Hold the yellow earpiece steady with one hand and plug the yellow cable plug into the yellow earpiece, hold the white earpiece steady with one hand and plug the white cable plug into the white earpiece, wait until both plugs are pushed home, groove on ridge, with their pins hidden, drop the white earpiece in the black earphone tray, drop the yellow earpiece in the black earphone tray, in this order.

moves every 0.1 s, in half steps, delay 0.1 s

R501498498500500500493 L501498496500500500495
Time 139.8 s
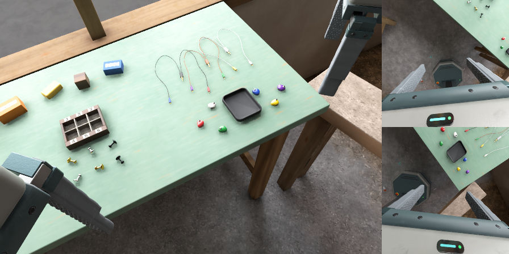C557 R553588336500600500532500595128e638515342 L465569249500600500532500595128e464538172

R499506502500512500500 L504506506501506503500e502498501
R497520508500530500478 L509516516503514510484e504488501
R492542516500560500500 L519536538509526518500e506478500
R488564528500590500484 L528554560514540528488e510468497
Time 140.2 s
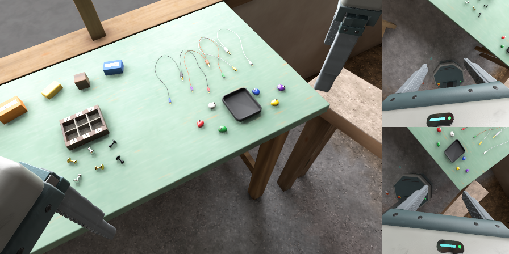C557 R552591338500600500547500588106e636514342 L466572252495600502539500592112e465536172

R484580535502612501500 L536570575519552532500e508480503
R483588538502622501484 L539578583524558534488e501508511
R482592540502624501500 L542580588527560532500e492538512
R481592542502626501484 L545580591532560530488
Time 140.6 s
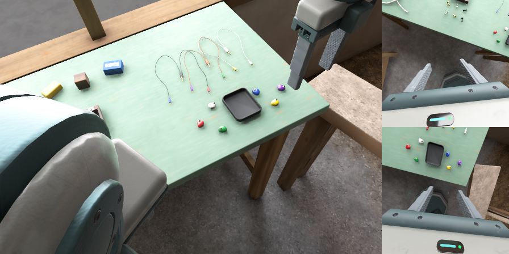C557 R549604344501600500589500546074e631510342 L471583264480597515563501578088e466534172

R482592540501628503500 L549578593535560529500
R482590540501628503485 L551578593536560525488
R482590540501626503500 L553576592539560522500
R480590540502626501493 L555576593540560518488
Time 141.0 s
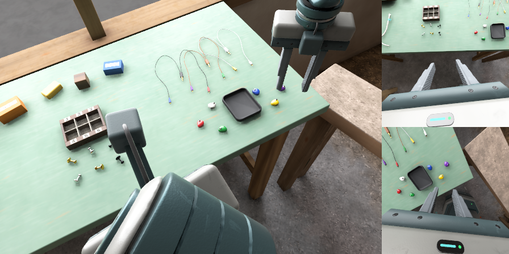C557 R546623352500600499593499462043e617509345 L480599282475586545588501547064e462549175

R484580535502610501500e420508513 L557576593544560515500e485618493
R487562527502588501500 L560574592545560511490
R492536516501556503500 L559574588544558507500
R497516508501528503500 L558574585541556503500
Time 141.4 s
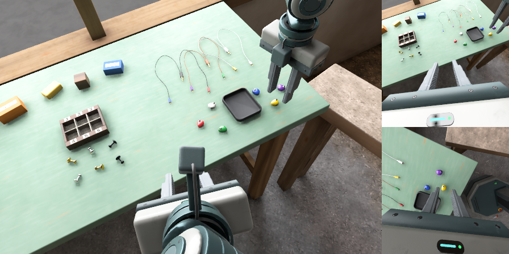C557 R543635357501600500560499420036e606510346 L489611297488572568598500518042e461563174

L548576577534544501500
L536580569525530500500
L522574554515516501500
L511562537508508501497
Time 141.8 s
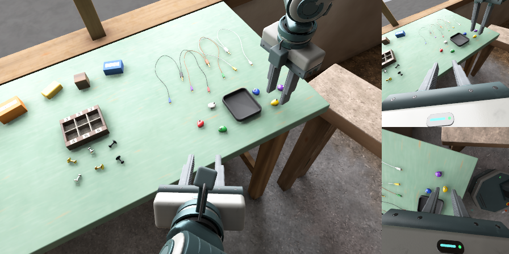C557 R543636358500600500554500416036e604510346 L497625310506559580600500493042e463583176

L504538520
L501518509
hold
hold
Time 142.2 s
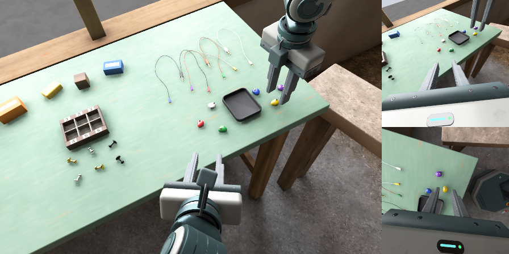C557 R543636358500600500554500416036e604510346 L497631314508557582600500490039e465591179

L501498498
R501498498
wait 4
R501496496 L502496494
R502494494
hold
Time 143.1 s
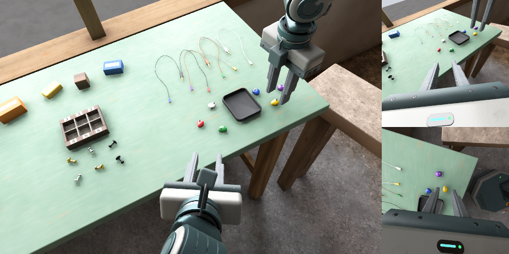C557 R543636358500600500554500416036e604510346 L497631314508557582600500490039e465591178

L501496496
hold
hold
R503508499
R503518499
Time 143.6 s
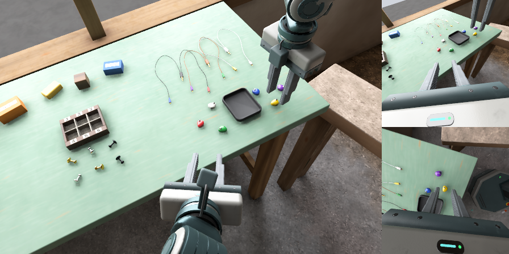C557 R543636358500600500554500416036e604510346 L497631314508557582600500490039e465591178

R503532499500502500500
R500540500
R500534500
R503522499
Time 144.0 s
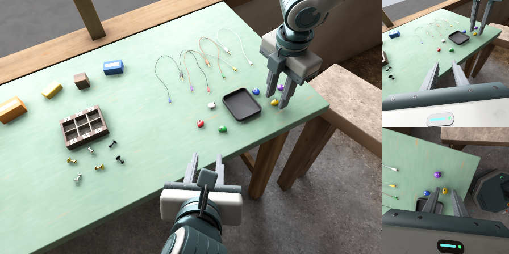C557 R543642358500600500553500415036e602513348 L497631314508557582600500491039e465591178

R501508498
hold
hold
R501498498500500500464
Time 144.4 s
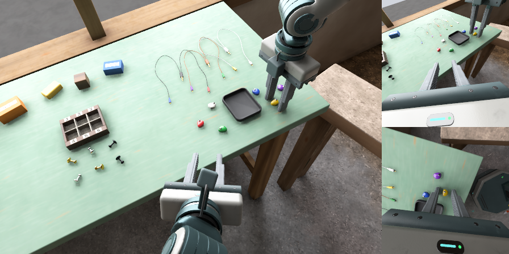C557 R543644358500600500553500415036e601514349 L497631314508557582600500490039e465591178

hold
hold
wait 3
R501490496
R501482496
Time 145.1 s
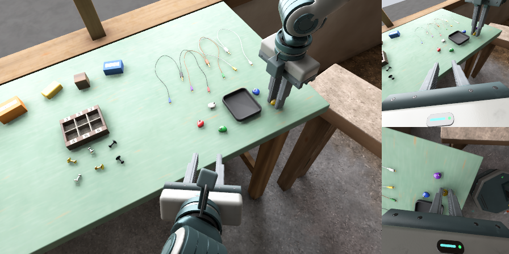C557 R543644358500600500553500415016e601514349 L497631314508557582600500490039e465591178

R501466496
R498458495502494501500
R483460488500472500500
R468468476500444500500
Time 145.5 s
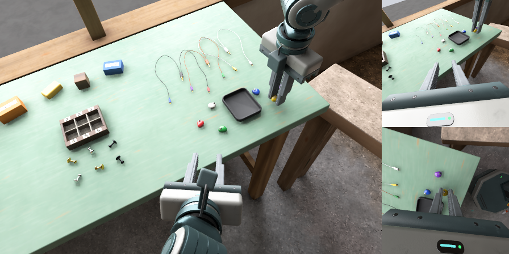C557 R542638358500600500558500418016e604511347 L497631314508557582600500490039e465591178

R448482466500414500500e473516510
R434492457500394500500e458524513
R426496451500382500500 Le500490506
R424496449500378500500
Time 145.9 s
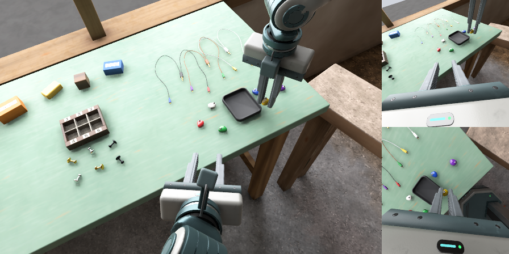C557 R533636352500600500589500455016e600513348 L497631314508557582600500491039e465591178

R424496451499376502500
R426498451499376502500
R426498451499376502500
R424498449499378502500
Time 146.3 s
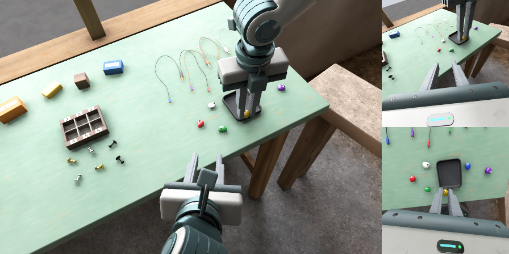C557 R518636343500600500593500537016e587519350 L497631314508557582600500490039e465590178

R424498449500378500500
R424498449500378500500
R429502453499384502500
R436510457499394502500 L503498499
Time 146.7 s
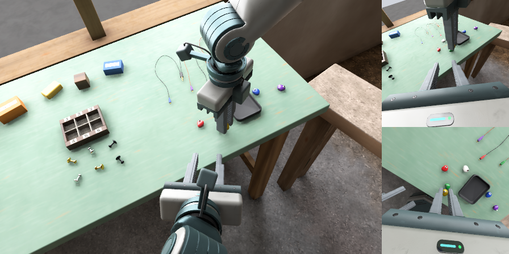C557 R506636336501600501552499585016e578521349 L497631314508557582600500491039e465590178

R455528470499424502500
R473542480499452502500
R489540490
R496528494500492500514
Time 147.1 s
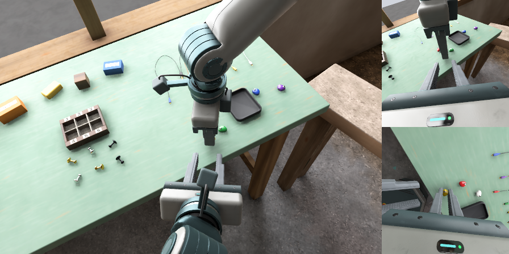C557 R499641331500600500511500599016e568525348 L497631314508557582600500490039e465590179

R499512496500498500513
hold
hold
hold
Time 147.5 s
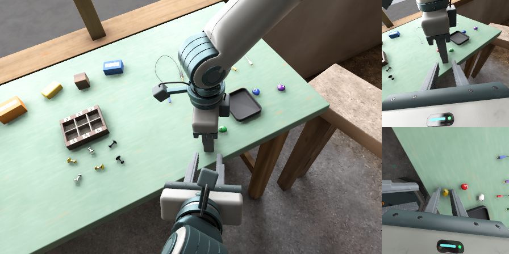C557 R498644331500600500509500600029e566527348 L497631314508557582600500490039e465590179

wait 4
R503492499
R503482499 L502498501
R502468501 L504504520
R504458506502504501500 L505510542
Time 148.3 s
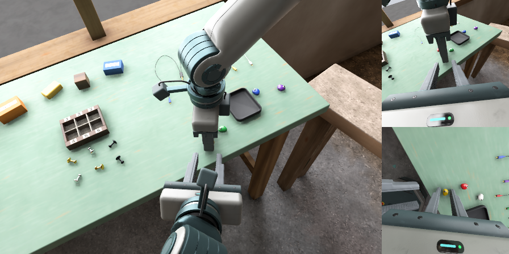C557 R498642331500600500509500600029e567526348 L497631315508557582600500491039e465590179

R511460529500514500500 L508518558
R520468560500526500496 L507518559
R532482598500538500500 L507512542
R538492623500548500497 L504504520500498500500
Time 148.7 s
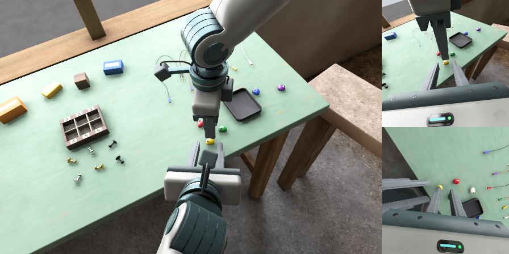C557 R501636340500600500522500598025e574525350 L498635325508557581600500490039e470591188

R545496636500554500500
R545498640502558501500 L501496498
R547498641503558499500
R547500643503558499496
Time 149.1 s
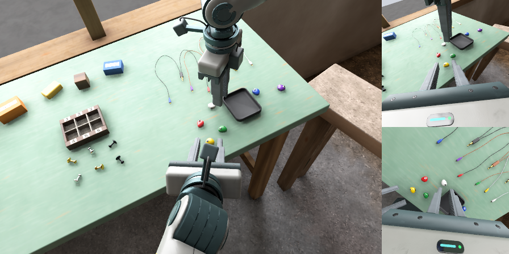C557 R509636364500600499553501585022e585530355 L498635326507558581600500491039e470591189

R545498642503556499500
R543498635502554501500
R536498612502546501500
R529498582503534499500
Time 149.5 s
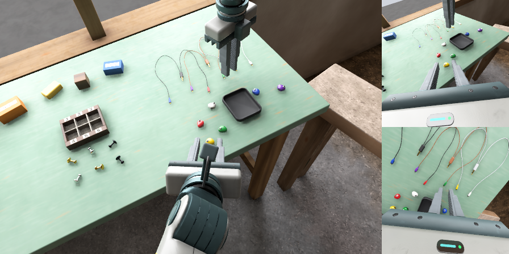C557 R516636388500600499577501563018e589535357 L498635326507558581600500491039e470591189

R517498544503518499500
R506496519503508499500
hold
hold
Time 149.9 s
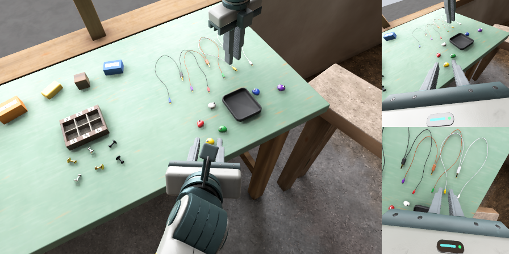C557 R518636394500600500582500557018e588536357 L498635326507557582600500491039e470591189

hold
R503508497 L504506506
R503518497 L504514514500502500500
R503530499 L506526525
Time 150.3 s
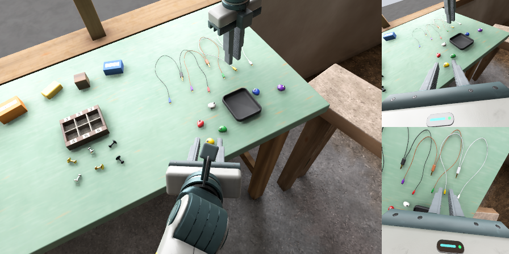C557 R518638394500600500582500557018e588537357 L499636327508558581600500491039e471592190

R500536500 L505528529500504500500
R501530498 L507524523
R501518496 L504514514
R501506496
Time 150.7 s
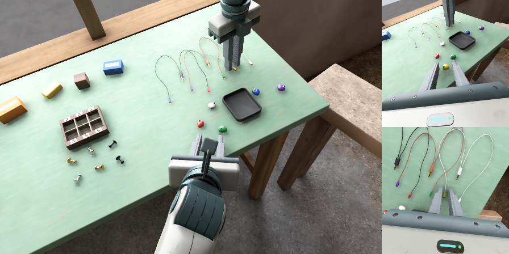C557 R518644394500600500582500557018e586539358 L499641332509558581599500489039e473593194

hold
hold
R501500496500500500482 L501498498500500500461
hold
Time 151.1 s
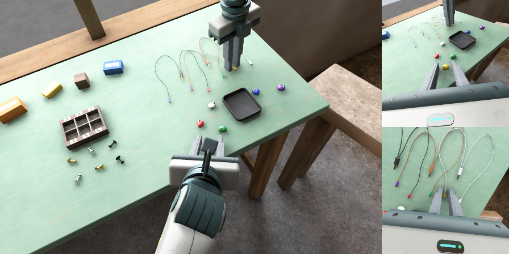C557 R518644394500600500582500557004e586539358 L499641332509558581599500489022e474593194

hold
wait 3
R503488497 L503490499
R501476496500502500500 L503480499
R496456488500506500500 L502466501
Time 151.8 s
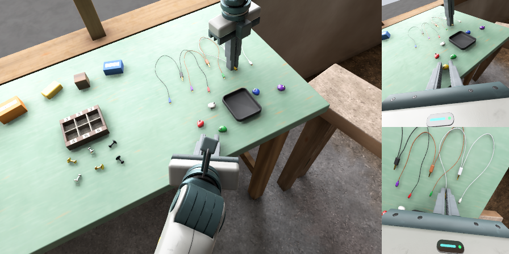C557 R518643394500600500583500556005e587539358 L499640332509558581599500489020e473593194

R490448473500516500500 L503456510
R475454443500532500500 L504460544502498501500e521468545
R463470416500548500500 L505470578
R451482395500562500500 L503486590
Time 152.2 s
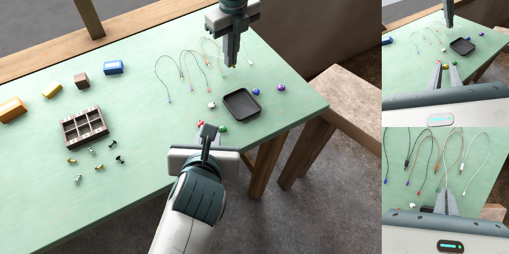C557 R514635386500600500591500542005e586532356 L500634339509557581599500489020e476587201

R446490386500568500500 L503494579500496500500
R446490386500566500500 L500496549
R451490395499560502500 L501494522
R466492421499546502500
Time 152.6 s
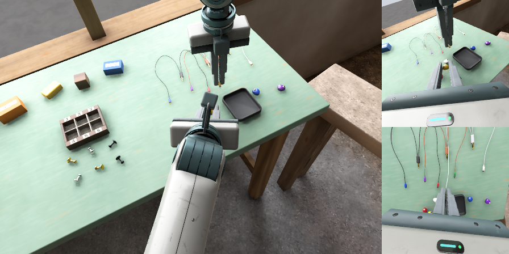C557 R504634367500600501600500504005e576523350 L500633350508558581600500491020e483586210

R478496448497530501500
R490498473497516501500
hold
hold
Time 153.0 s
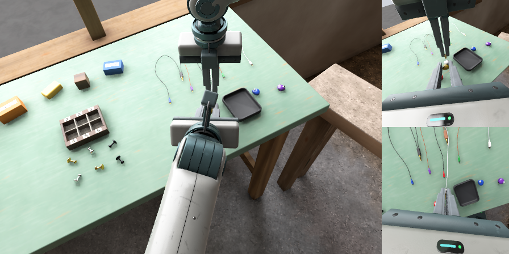C557 R501634361500600500600500490005e573521348 L500633350508557581600500491020e483586210

L501498496
hold
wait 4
R498502493500498500500
R496506488500496500500
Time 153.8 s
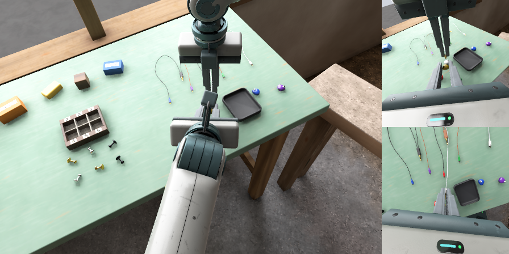C557 R501634361500600500600500490005e573521348 L500633350508557581600500491020e483586210

R496508482
R498504480
R499502483
R501498485
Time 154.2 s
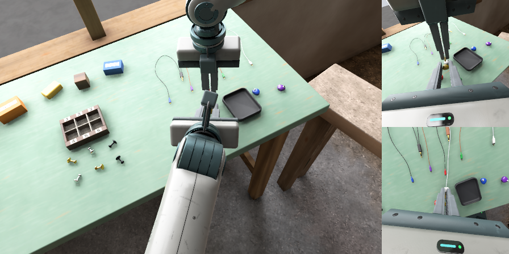C557 R500636358500600500600500492005e572521348 L500633350508557581600500491020e483586210

R501498490
R501498490
R501498492
R499496489e487498494
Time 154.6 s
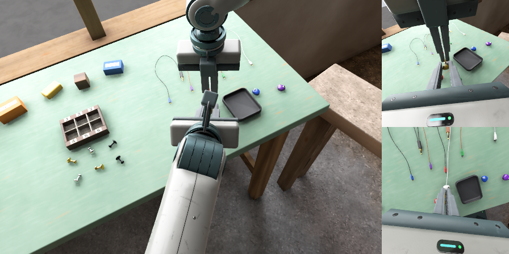C557 R500636357500600500600500492005e571521347 L500633350508557581600500491020e483586210

R499496489
R500496487
R501496485
R501496484
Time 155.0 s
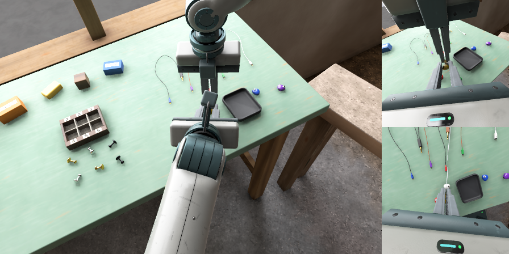C557 R500636356500600500600500492005e570519346 L499633349508558581600500491020e483586210

R501498484
R501498484
hold
R501496490
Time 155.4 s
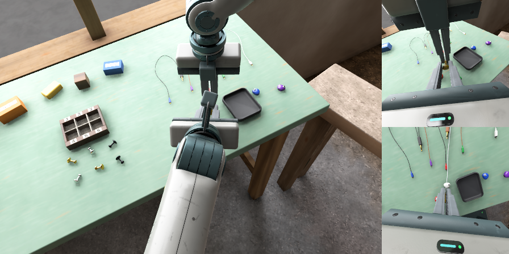C557 R500636355500600501600500492005e570519346 L499633349508558581600500491020e483586210

R501496496
R502496501
R501498503
R503498503
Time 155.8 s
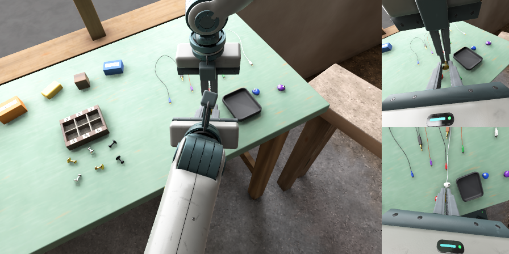C557 R500636355500600500600500492005e570519346 L499633349508558581600500491020e483586210

hold
hold
hold
L501498496500500500515
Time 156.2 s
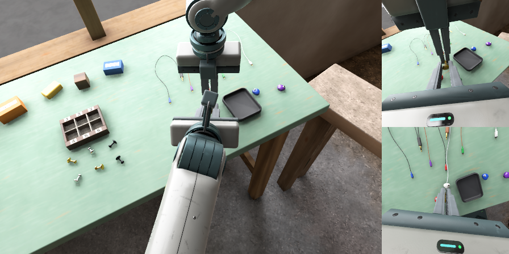C557 R500636355500600500600500492005e570519346 L500633350508557582600500491020e483586210

L501498496500500500513
hold
hold
L502496494500500500503
L501494484
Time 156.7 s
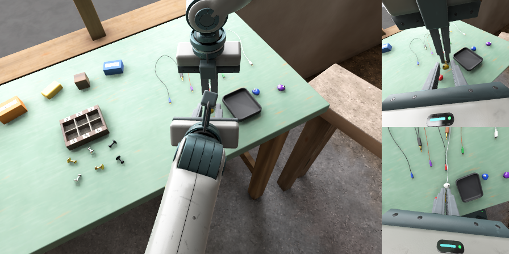C557 R500636356500600500600500492005e571519346 L500633350508557581600500491033e483586210

R501496498 L499494466502502501505
R501494498 L492492432502504501500e455496445
R500490500500498500500 L486492398500506500500
R505486510502488501500 L479490368500508500500
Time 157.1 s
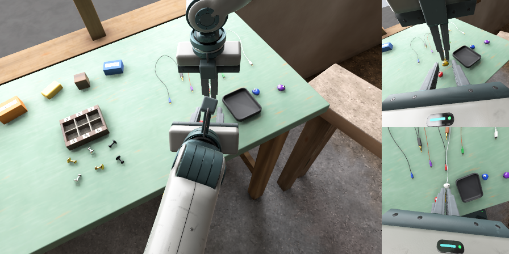C557 R500636356500600500600500492005e571519346 L499633343508557582599500490040e476586201

R510484527502474501500 L481492358500510500500
R520488560500446500500 L484494374500510500500
R529494590500422500500 L490496406
R534508600500412500500 L495498446498506499500
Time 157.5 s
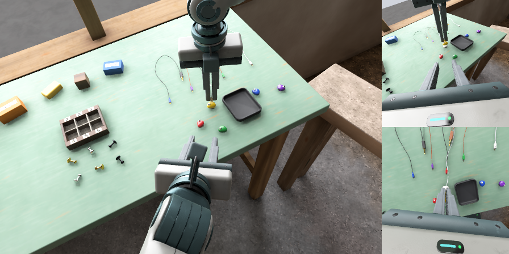C557 R501633360500600500600500507005e574521348 L495631322511557582599501486040e467586185

R532522593502420501500
R521538562503444499500 L503498491
R511546531503468499500
R503538510
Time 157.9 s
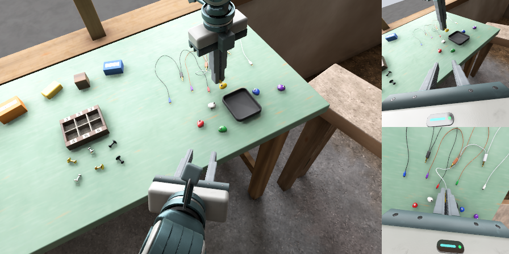C557 R507638377500600499585500553005e580533355 L495631316513557581599500483040e464586179

R502526501502496501515
R503510499502500501508
L503498499
R503498497500500500500
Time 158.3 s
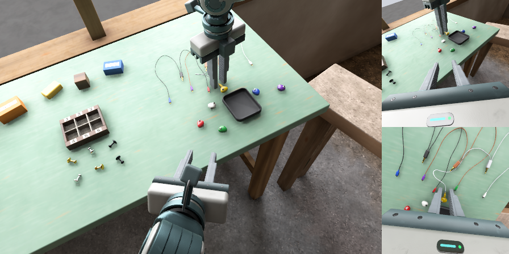C557 R507643378500600500583500556012e579535355 L494631316514557581599500483040e464586179

hold
hold
hold
R501490498
R501482498
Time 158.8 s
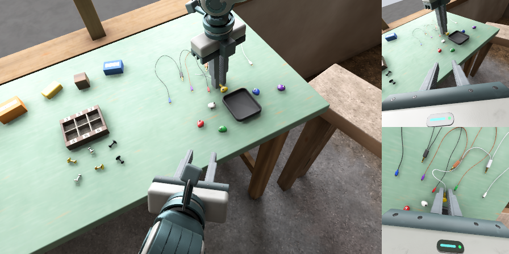C557 R507643378500600500583500556013e579535355 L494631316514557581599500483040e464586179

R501470498
R501462496500506500503
R499462491500522500500
R498468482500544500506
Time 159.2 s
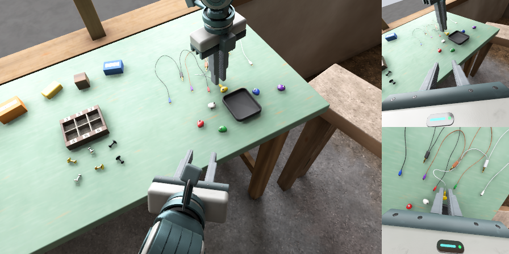C557 R507638377500600500585500553016e580532354 L494631316514557581599500483040e464586179

R494482473500572500500
R493490466500594500504
R492496461500608500500e466462476
R490496461500614500504
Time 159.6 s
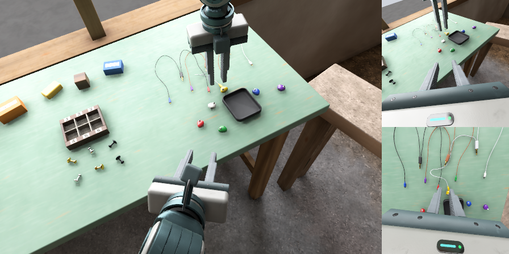C557 R505636373500600500600500505023e577526352 L494631316514557581599500483040e464586179

R491496459500616500500
R493498459500618500504
R493498459500618500500
R492498461500618500504
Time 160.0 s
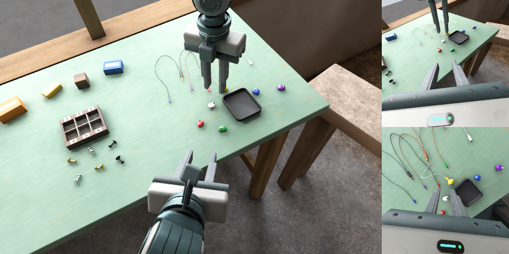C557 R504636366500600500579500439031e571519346 L494631316514557581599500483040e464586179

R492498461500616500500e468480476
R491498463500610500500e479490487
R494498468500590500500e484496490
R495498477500566500500
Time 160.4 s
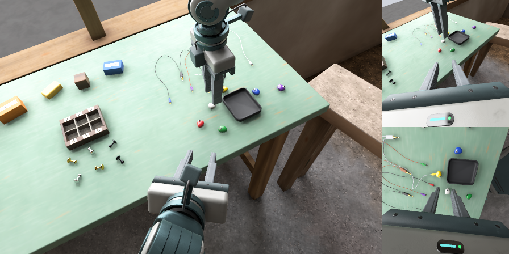C557 R502636360500600500531500405035e567515343 L494631316514557581599500483040e464586179

R499498485500538500500
hold
hold
hold
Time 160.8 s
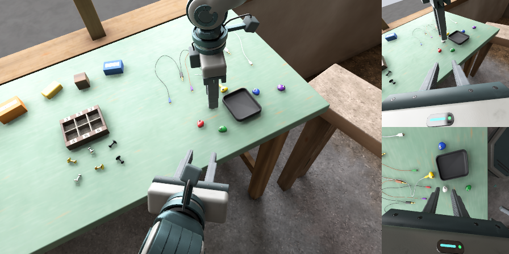C557 R502636358500600500509500400035e565514341 L494631316514557581599500483040e464586179

hold
R501506498
R501516498
R503530499
R503536499
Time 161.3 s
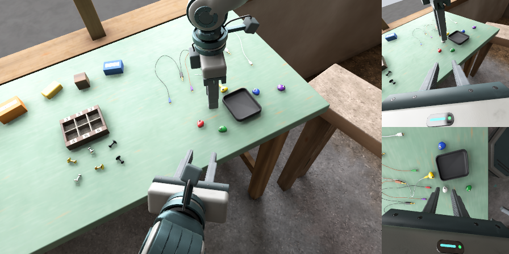C557 R501638358500600500509500400035e564515341 L494631316514557581599500483040e464586179

R503530499
R501518498
R501508496
hold
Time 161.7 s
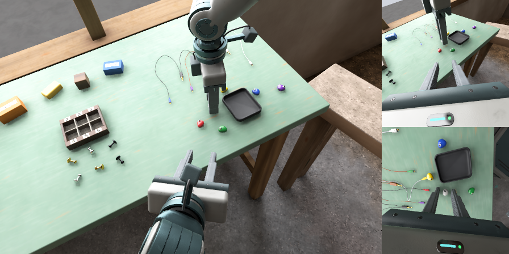C557 R502643359500600500509500400035e563518342 L494631316514558581599500483040e464586179

hold
R501496498502500501465
hold
hold
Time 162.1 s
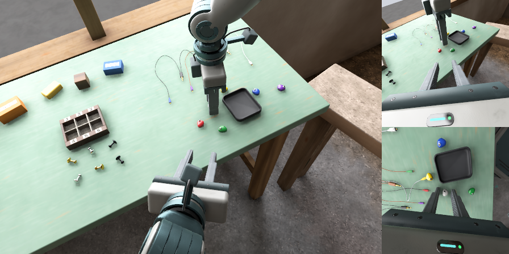C557 R502644358500600500509500400016e562517342 L494631316514557581599500483040e464586179

hold
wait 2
R501490498
R501480496
R501466496500498500500
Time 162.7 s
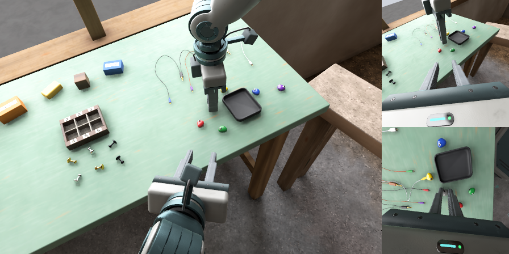C557 R501643358500600500509500400016e563517342 L494631316514557581599500483040e464586179

R502458494500492500500
R499460489500470500500
R498468480500444500500
R498482470500414500500
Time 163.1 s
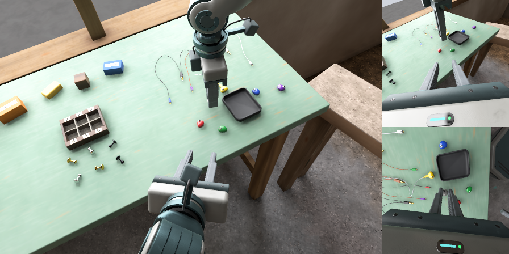C557 R501637358500600500515500401016e565514341 L494631316514557581599500483040e464586179

R496490463500394500500
R495496460500382500500
R493498458498378499500
R493498458498376499500
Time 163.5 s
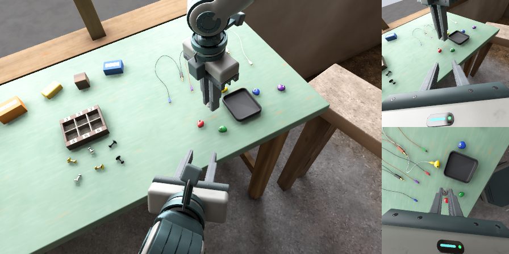C557 R500635352500600500574500432016e570518345 L494631316514557581599500483040e464586179

R493498458500376500500
R493498458500376500500
R495496458500376500500
R493496458500376500500
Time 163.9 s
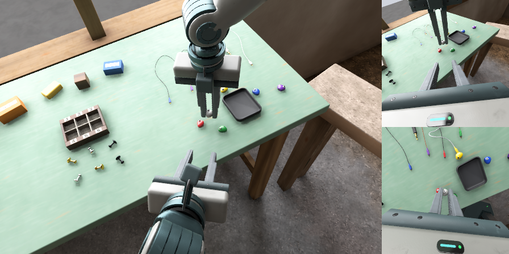C557 R499635345500600500600500501016e571522348 L494631316514557581599500483040e464586179

R495498458500376500500
R493498459500376500500
R495500460500378500500
R495504460500382500500
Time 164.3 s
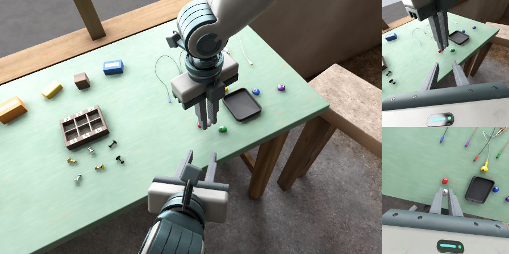C557 R498635338500600500572500569016e571525349 L494631316514557581599500483040e464586179

R496510463500394500500
R497526472500422500500
R498540482500452500500
R499540491
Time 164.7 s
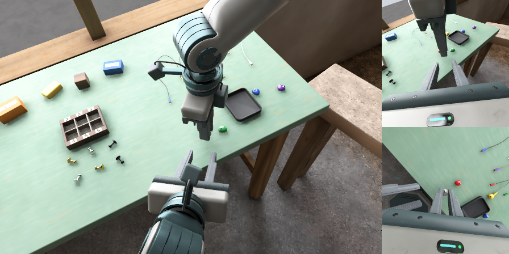C557 R497637333500600500526500597016e569528350 L494631316514557581599500483040e464586179

R501528496499490502515
R503512499499498502513
hold
hold
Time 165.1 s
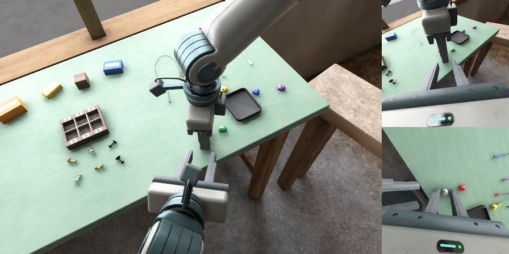C557 R497644332500600500516500599029e567531350 L494631316514557581599500483040e464586179

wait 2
R501490498
R501482498
R501468498
R504460501500502500500 L502498501
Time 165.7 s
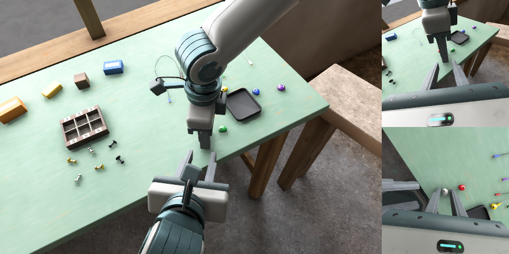C557 R497642332499600500516500599029e568530350 L494631316514557581599500483040e464586179

R514460522501510498500 L506504519e509500522
R528468548501522498497 L509510541e519500544
R544482582500538500500 L514516558e526502560
R556492608500550500500 L513516561
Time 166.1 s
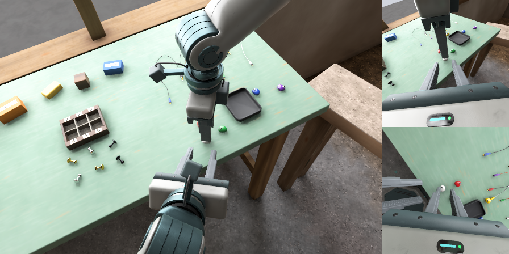C557 R499636337500600500524500597026e575528352 L495633320514557581599500483040e467586185

R564498623500556500500 L509510541
R567496626502558501496
R568498624503558499500
R568498624503558499500
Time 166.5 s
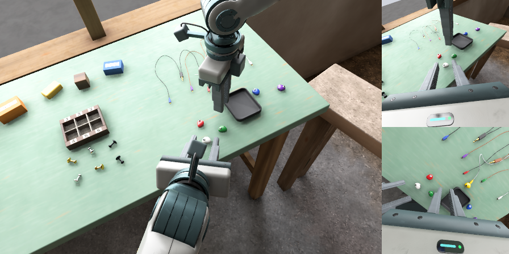C557 R510636359499600499554501584022e590533356 L496635327514558581599500483040e469586190

R566498628503558499500
R568500629503558499496
R566500628503558499500
R564498621501556498500
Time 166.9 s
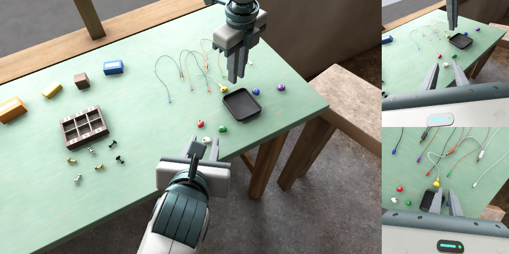C557 R521636381500600499580501560018e599538358 L496635327514558581599500483040e469586190

R551496598502546501500 L501498498
R539496572503534499500
R523496539
R511496517503508499500
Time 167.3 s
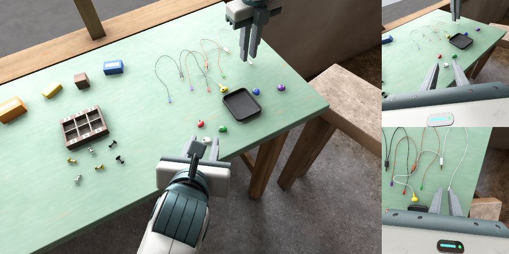C557 R530636398500600499593501537018e601541359 L496635327514558581599500483040e469586190

hold
hold
hold
R501506498 L502506505
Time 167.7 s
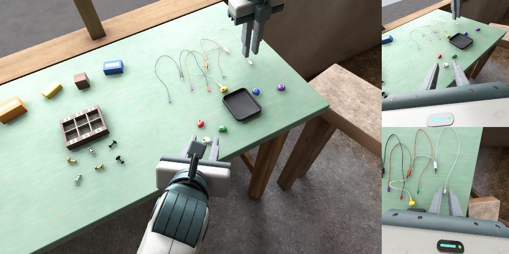C557 R531636399500600500594500535018e602541359 L496635327514557581599500483040e469586190

R500516500 L504514512500502500500
R500530500 L507526522
R500536500 L506530525500502500500
R501530498 L505524523
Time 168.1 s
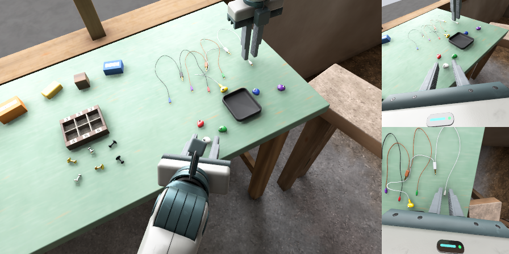C557 R530641399500600500594500535018e600542360 L497639331515558580598500482040e471588193

R501518498 L504514514
R501506498
hold
hold
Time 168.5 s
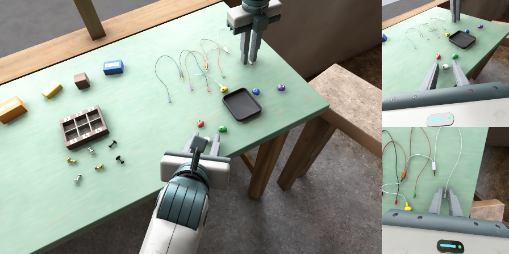C557 R530644400500600500594500535018e599543360 L497641333515558580598500482040e473590195

R503498497500500500482 L503498499502500501460
hold
hold
hold
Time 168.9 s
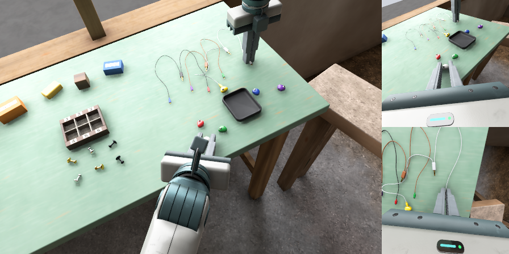C557 R530644400500600500594500535005e599543360 L497641333515557581598500482020e473590195

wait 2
R501484496 L501490496
R501470496 L501480496
R499448489500504500500 L503466497
R500438477500508500500 L510458501
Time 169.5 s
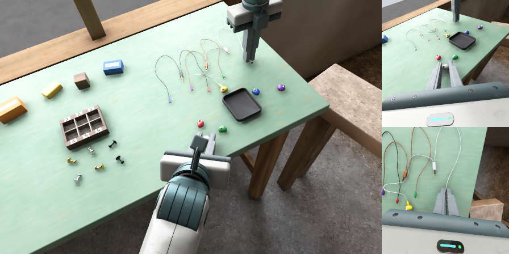C557 R530641399500600500594500535005e600543360 L497639333515557581598500482020e473590195

R494444449500518500500 L533456513e509472524
R489462420500528500500 L562462528
R487478396500536500500 L595474543
R485488383500540500500e506478494 L611482553500500500500
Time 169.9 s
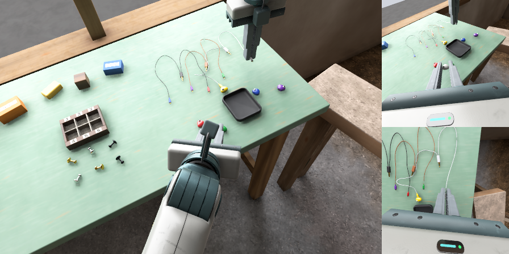C557 R528633388500600501598500521005e604537358 L506632337515557581598500482020e475585200

R483492376498542499500 L602486547
R484492374497542501500 L579490535
R485492383497540501500 L545494517
R485492394497536501500
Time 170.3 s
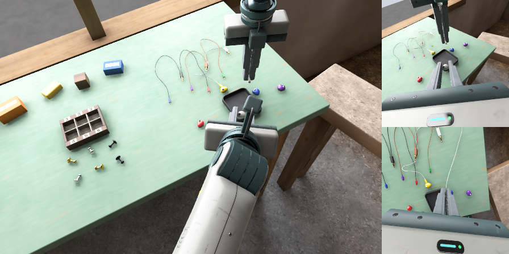C557 R526632370500600501600500499005e604533357 L520631344515557581598500482020e481586209

R488494422498526499500 L506496500
R492496449498516499500
R498498474
R502498488499504502500
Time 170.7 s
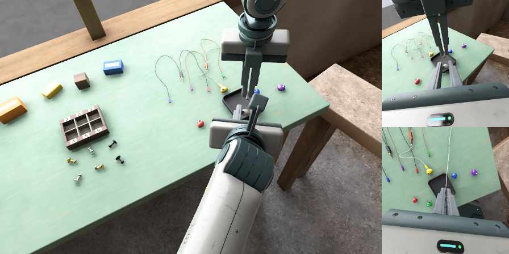C557 R524631357500600500599500484005e601528355 L521631345515557581598500482020e483587210

hold
hold
hold
hold
hold
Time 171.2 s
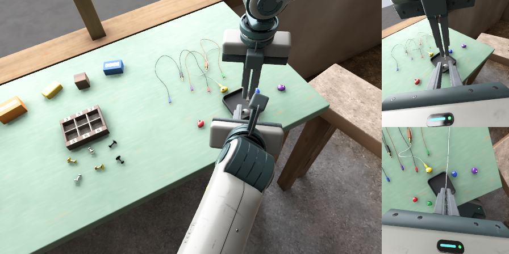C557 R524631356500600500598500483005e602528355 L521631345515557581598500482020e483587210

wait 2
R499502491
R496506486
R496508482
R496504482
R499502485
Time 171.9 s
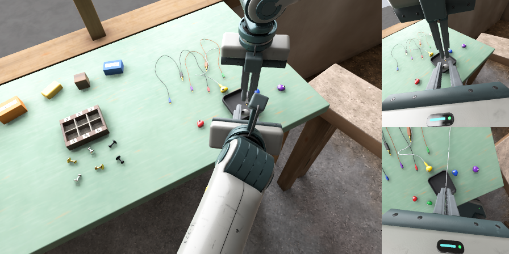C557 R523633354500600500599500483005e600528355 L521631345515557581598500482020e483587210

R500498487
R499498489
R499496489
R499498489
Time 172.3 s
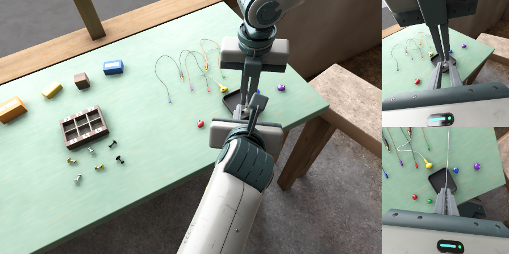C557 R523633353500600500599500483005e599527355 L521631345515557581598500482020e483587210

R499496489
R499498489
R499496489
R500496487
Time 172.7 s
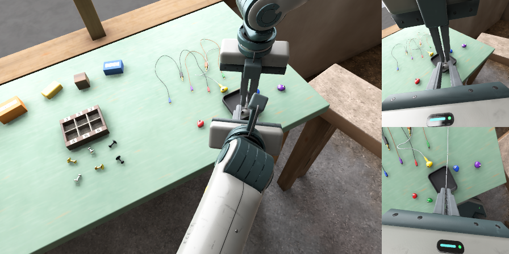C557 R522633351500600501599500483005e599527355 L521631345515557581598500482020e483587210

R499496485
R499498485
R499498485
hold
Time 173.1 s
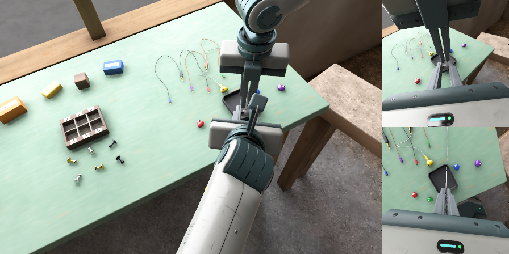C557 R522633350500600501599500483005e598526355 L521631344515558580598500482020e483587210

hold
R502496494
R502496501
R503496503
R503498503
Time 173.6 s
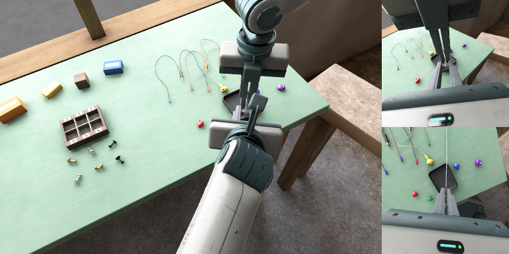C557 R522633350500600501599500483005e598527355 L521631344515557580598500482020e483587210

hold
R502498501
hold
hold
L501498496500500500514
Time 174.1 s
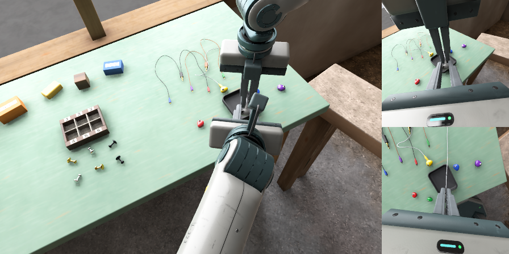C557 R522633351500600500599500483005e599527355 L521631345515557581598500482020e483587210

L501498496500500500513
hold
hold
L501496492500500500503
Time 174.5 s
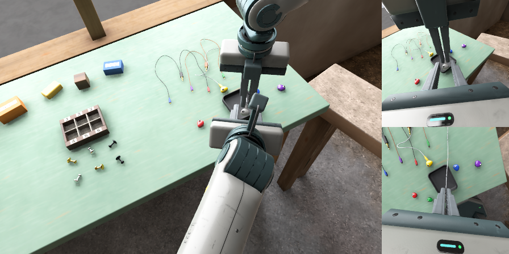C557 R522633351500600500599500483005e599527355 L521631345515557581598500482033e483587210

L499494483
R501498503500490500500 L495488465500500500507
R501500511500474500500 L492476442
R502504526500448500500 L487462420500500500507e451482439
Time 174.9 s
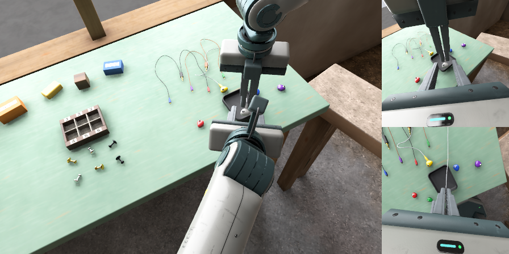C557 R522633351500600500599500484005e599527355 L521630343515557581598500482043e481587208

R501512540500420500500 L484446404e443470426
R504524544501414498500 L483436395500502500507e441462419
R503538535503428499500 L484434393e444458416
R503540522502454501500 L484440404500502500503
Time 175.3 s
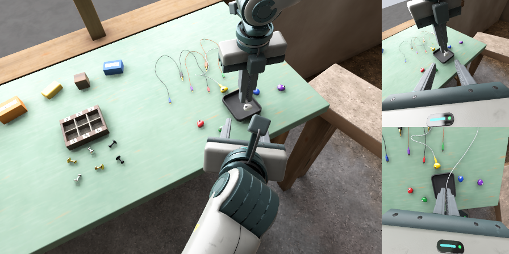C557 R522636358500600499596500529005e599533357 L518621325515557581598500482057e470582192

R501532509 L488452424
R501518503500492500514 L494470449
R501506498500498500508 L500484475
R501500498
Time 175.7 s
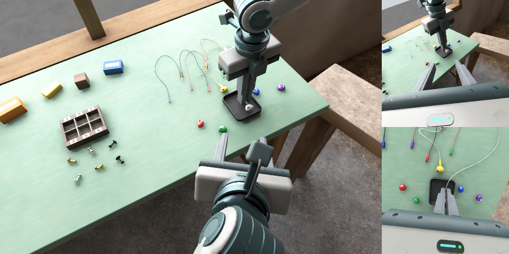C557 R523642360500600500590500543006e599535358 L515614314515557581598500482060e465578184

hold
hold
hold
R501490498
R501484498
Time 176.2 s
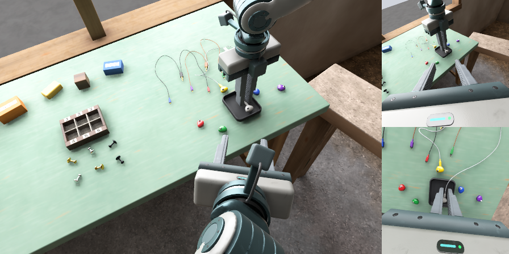C557 R522642360500600500590500543013e598535358 L515613313515557581598500481060e465578184

R501470498
R499462502
R484464516500496500500
R466472537500490500503
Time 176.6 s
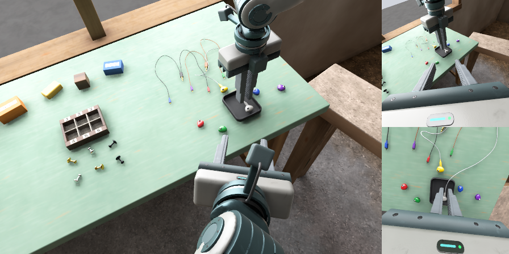C557 R522638360500600500590500543013e600534357 L515613313515557581598500481060e465578184

R443486563500482500500
R427496579502478501500
R433502574502480501500
R447502556502484501500
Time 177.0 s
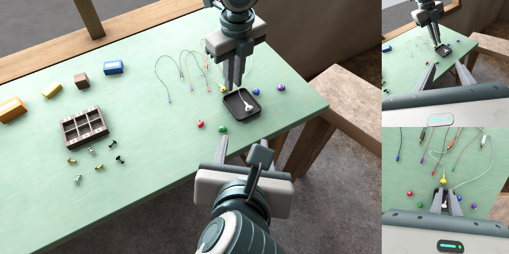C557 R512635372500600500585500552016e587534356 L515613313515557581598500481060e465578184

R473500531
hold
R497496501
hold
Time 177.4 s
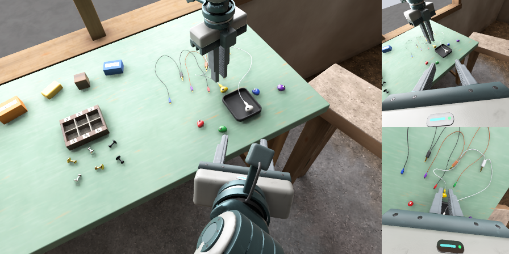C557 R507636377501600500583500556016e583535356 L515613313515557581598500481060e465578184

hold
R501506498500498500500
R501518498
R500530500500498500500
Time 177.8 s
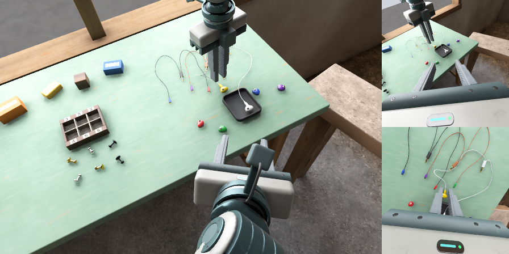C557 R507637378500600500582500557016e582535356 L515613313515557581598500481060e465578184

R500536500502498501500
R501530498
R501518498
R501508496500498500500
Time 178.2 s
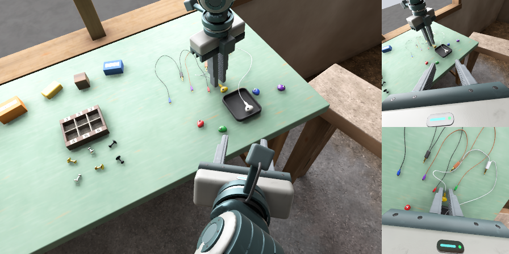C557 R506643378500600500582500558016e580537356 L515614313515557581598500481060e465578184

hold
R501498498
R501496498500500500484
hold
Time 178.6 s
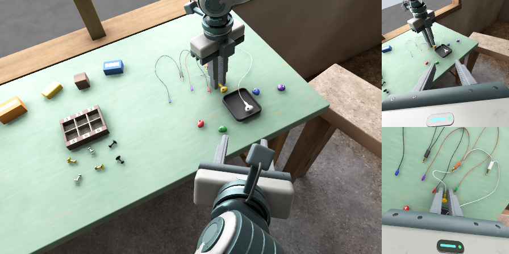C557 R506644378500600500581500558015e580538356 L515613313515557581598500481060e465578184

hold
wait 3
R503488499
R503478499
R503462497
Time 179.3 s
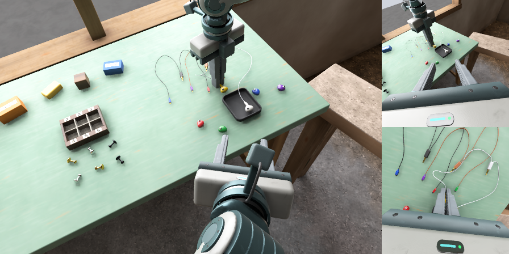C557 R506643378500600500581500558005e581537356 L515613313515557581598500481060e465578184

R506452489500502500500
R517452468500508500500
R530462443500516500500
R544484420500522500500
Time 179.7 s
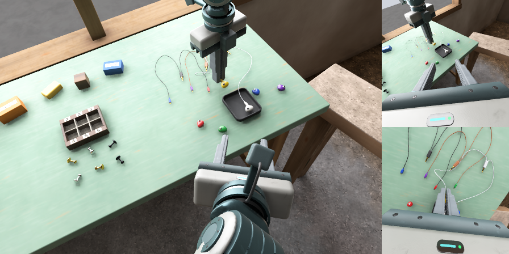C557 R508636375500600500583500556005e586533356 L515613313515557581598500481060e465578184

R552504410500524500500
R542528428498518499500
R526542454498510499500
R512540479 L501498498
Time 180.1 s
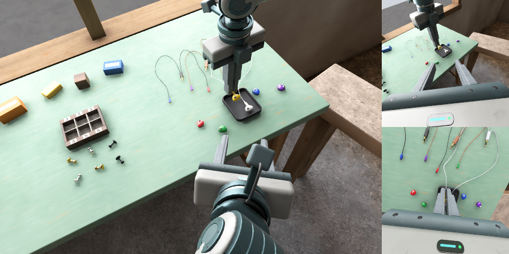C557 R515636363499600501589500546005e592531356 L515613313515557581598500481060e465578184

R505528491500502500514
R501512496500502500508
hold
hold
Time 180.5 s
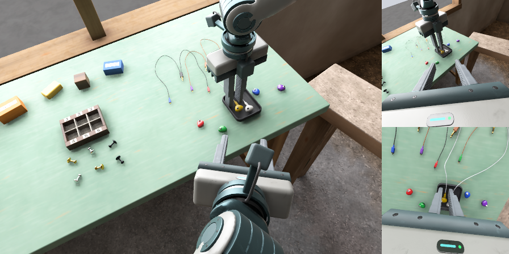C557 R516642361500600500590500544013e590533356 L515613313515557581598500481060e465578184

hold
hold
R503488497
R503474497
R503448497
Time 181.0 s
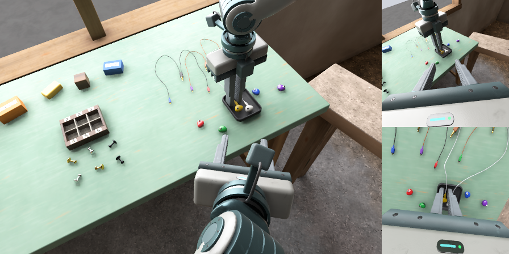C557 R516641360500600500590500544013e591533356 L515613313515557581598500481060e465578184

R501424498500500500503
R501400498
R501388498500500500515e524470491
R503390499
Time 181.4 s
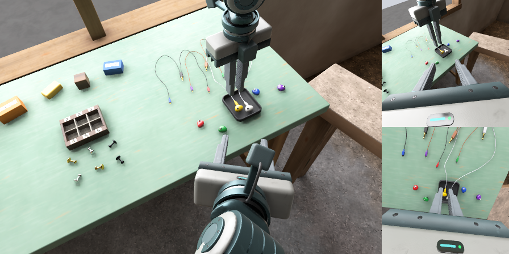C557 R516628361500600500590500544029e594529355 L515613313515557581598500481060e465578184

R503404497500500500509
R501428496
R501452496
R501474498
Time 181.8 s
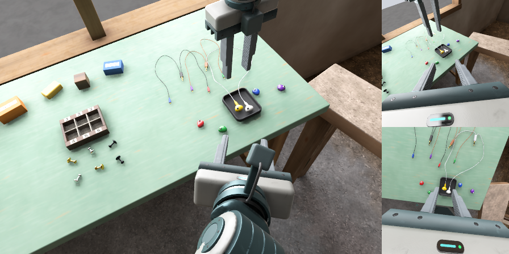C557 R516612360499600500590501544040e599524354 L515613313515557581598500481060e465577184

hold
hold
hold
hold
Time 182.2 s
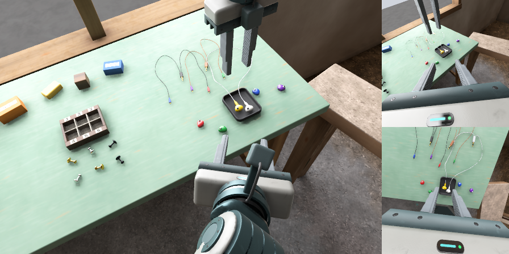C557 R516611361500600500590500544040e599523353 L515613313515557581598500481060e465577184

hold
hold
hold
hold
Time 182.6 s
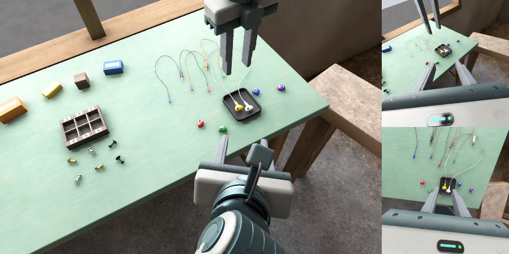C557 R516611361500600500590500544040e599523353 L515613313515557581598500481060e465577184

hold
hold
hold
hold
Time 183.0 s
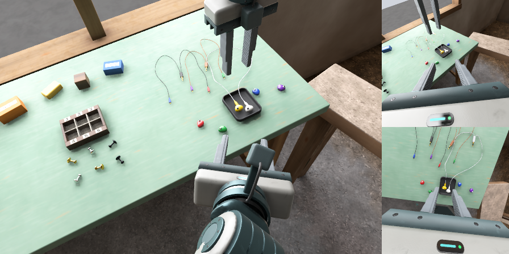C557 R516611361500600500590500544040e599523353 L515613313515557581598500481060e465577184

hold
hold
hold
hold
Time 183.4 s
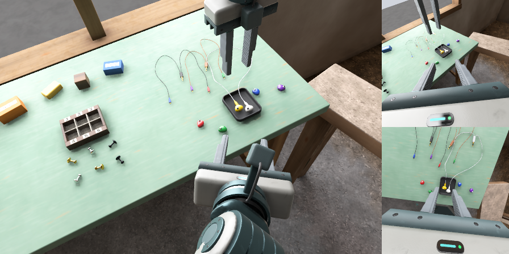C557 R516611361500600500590500544040e599523353 L515613313515557581598500481060e465577184

done
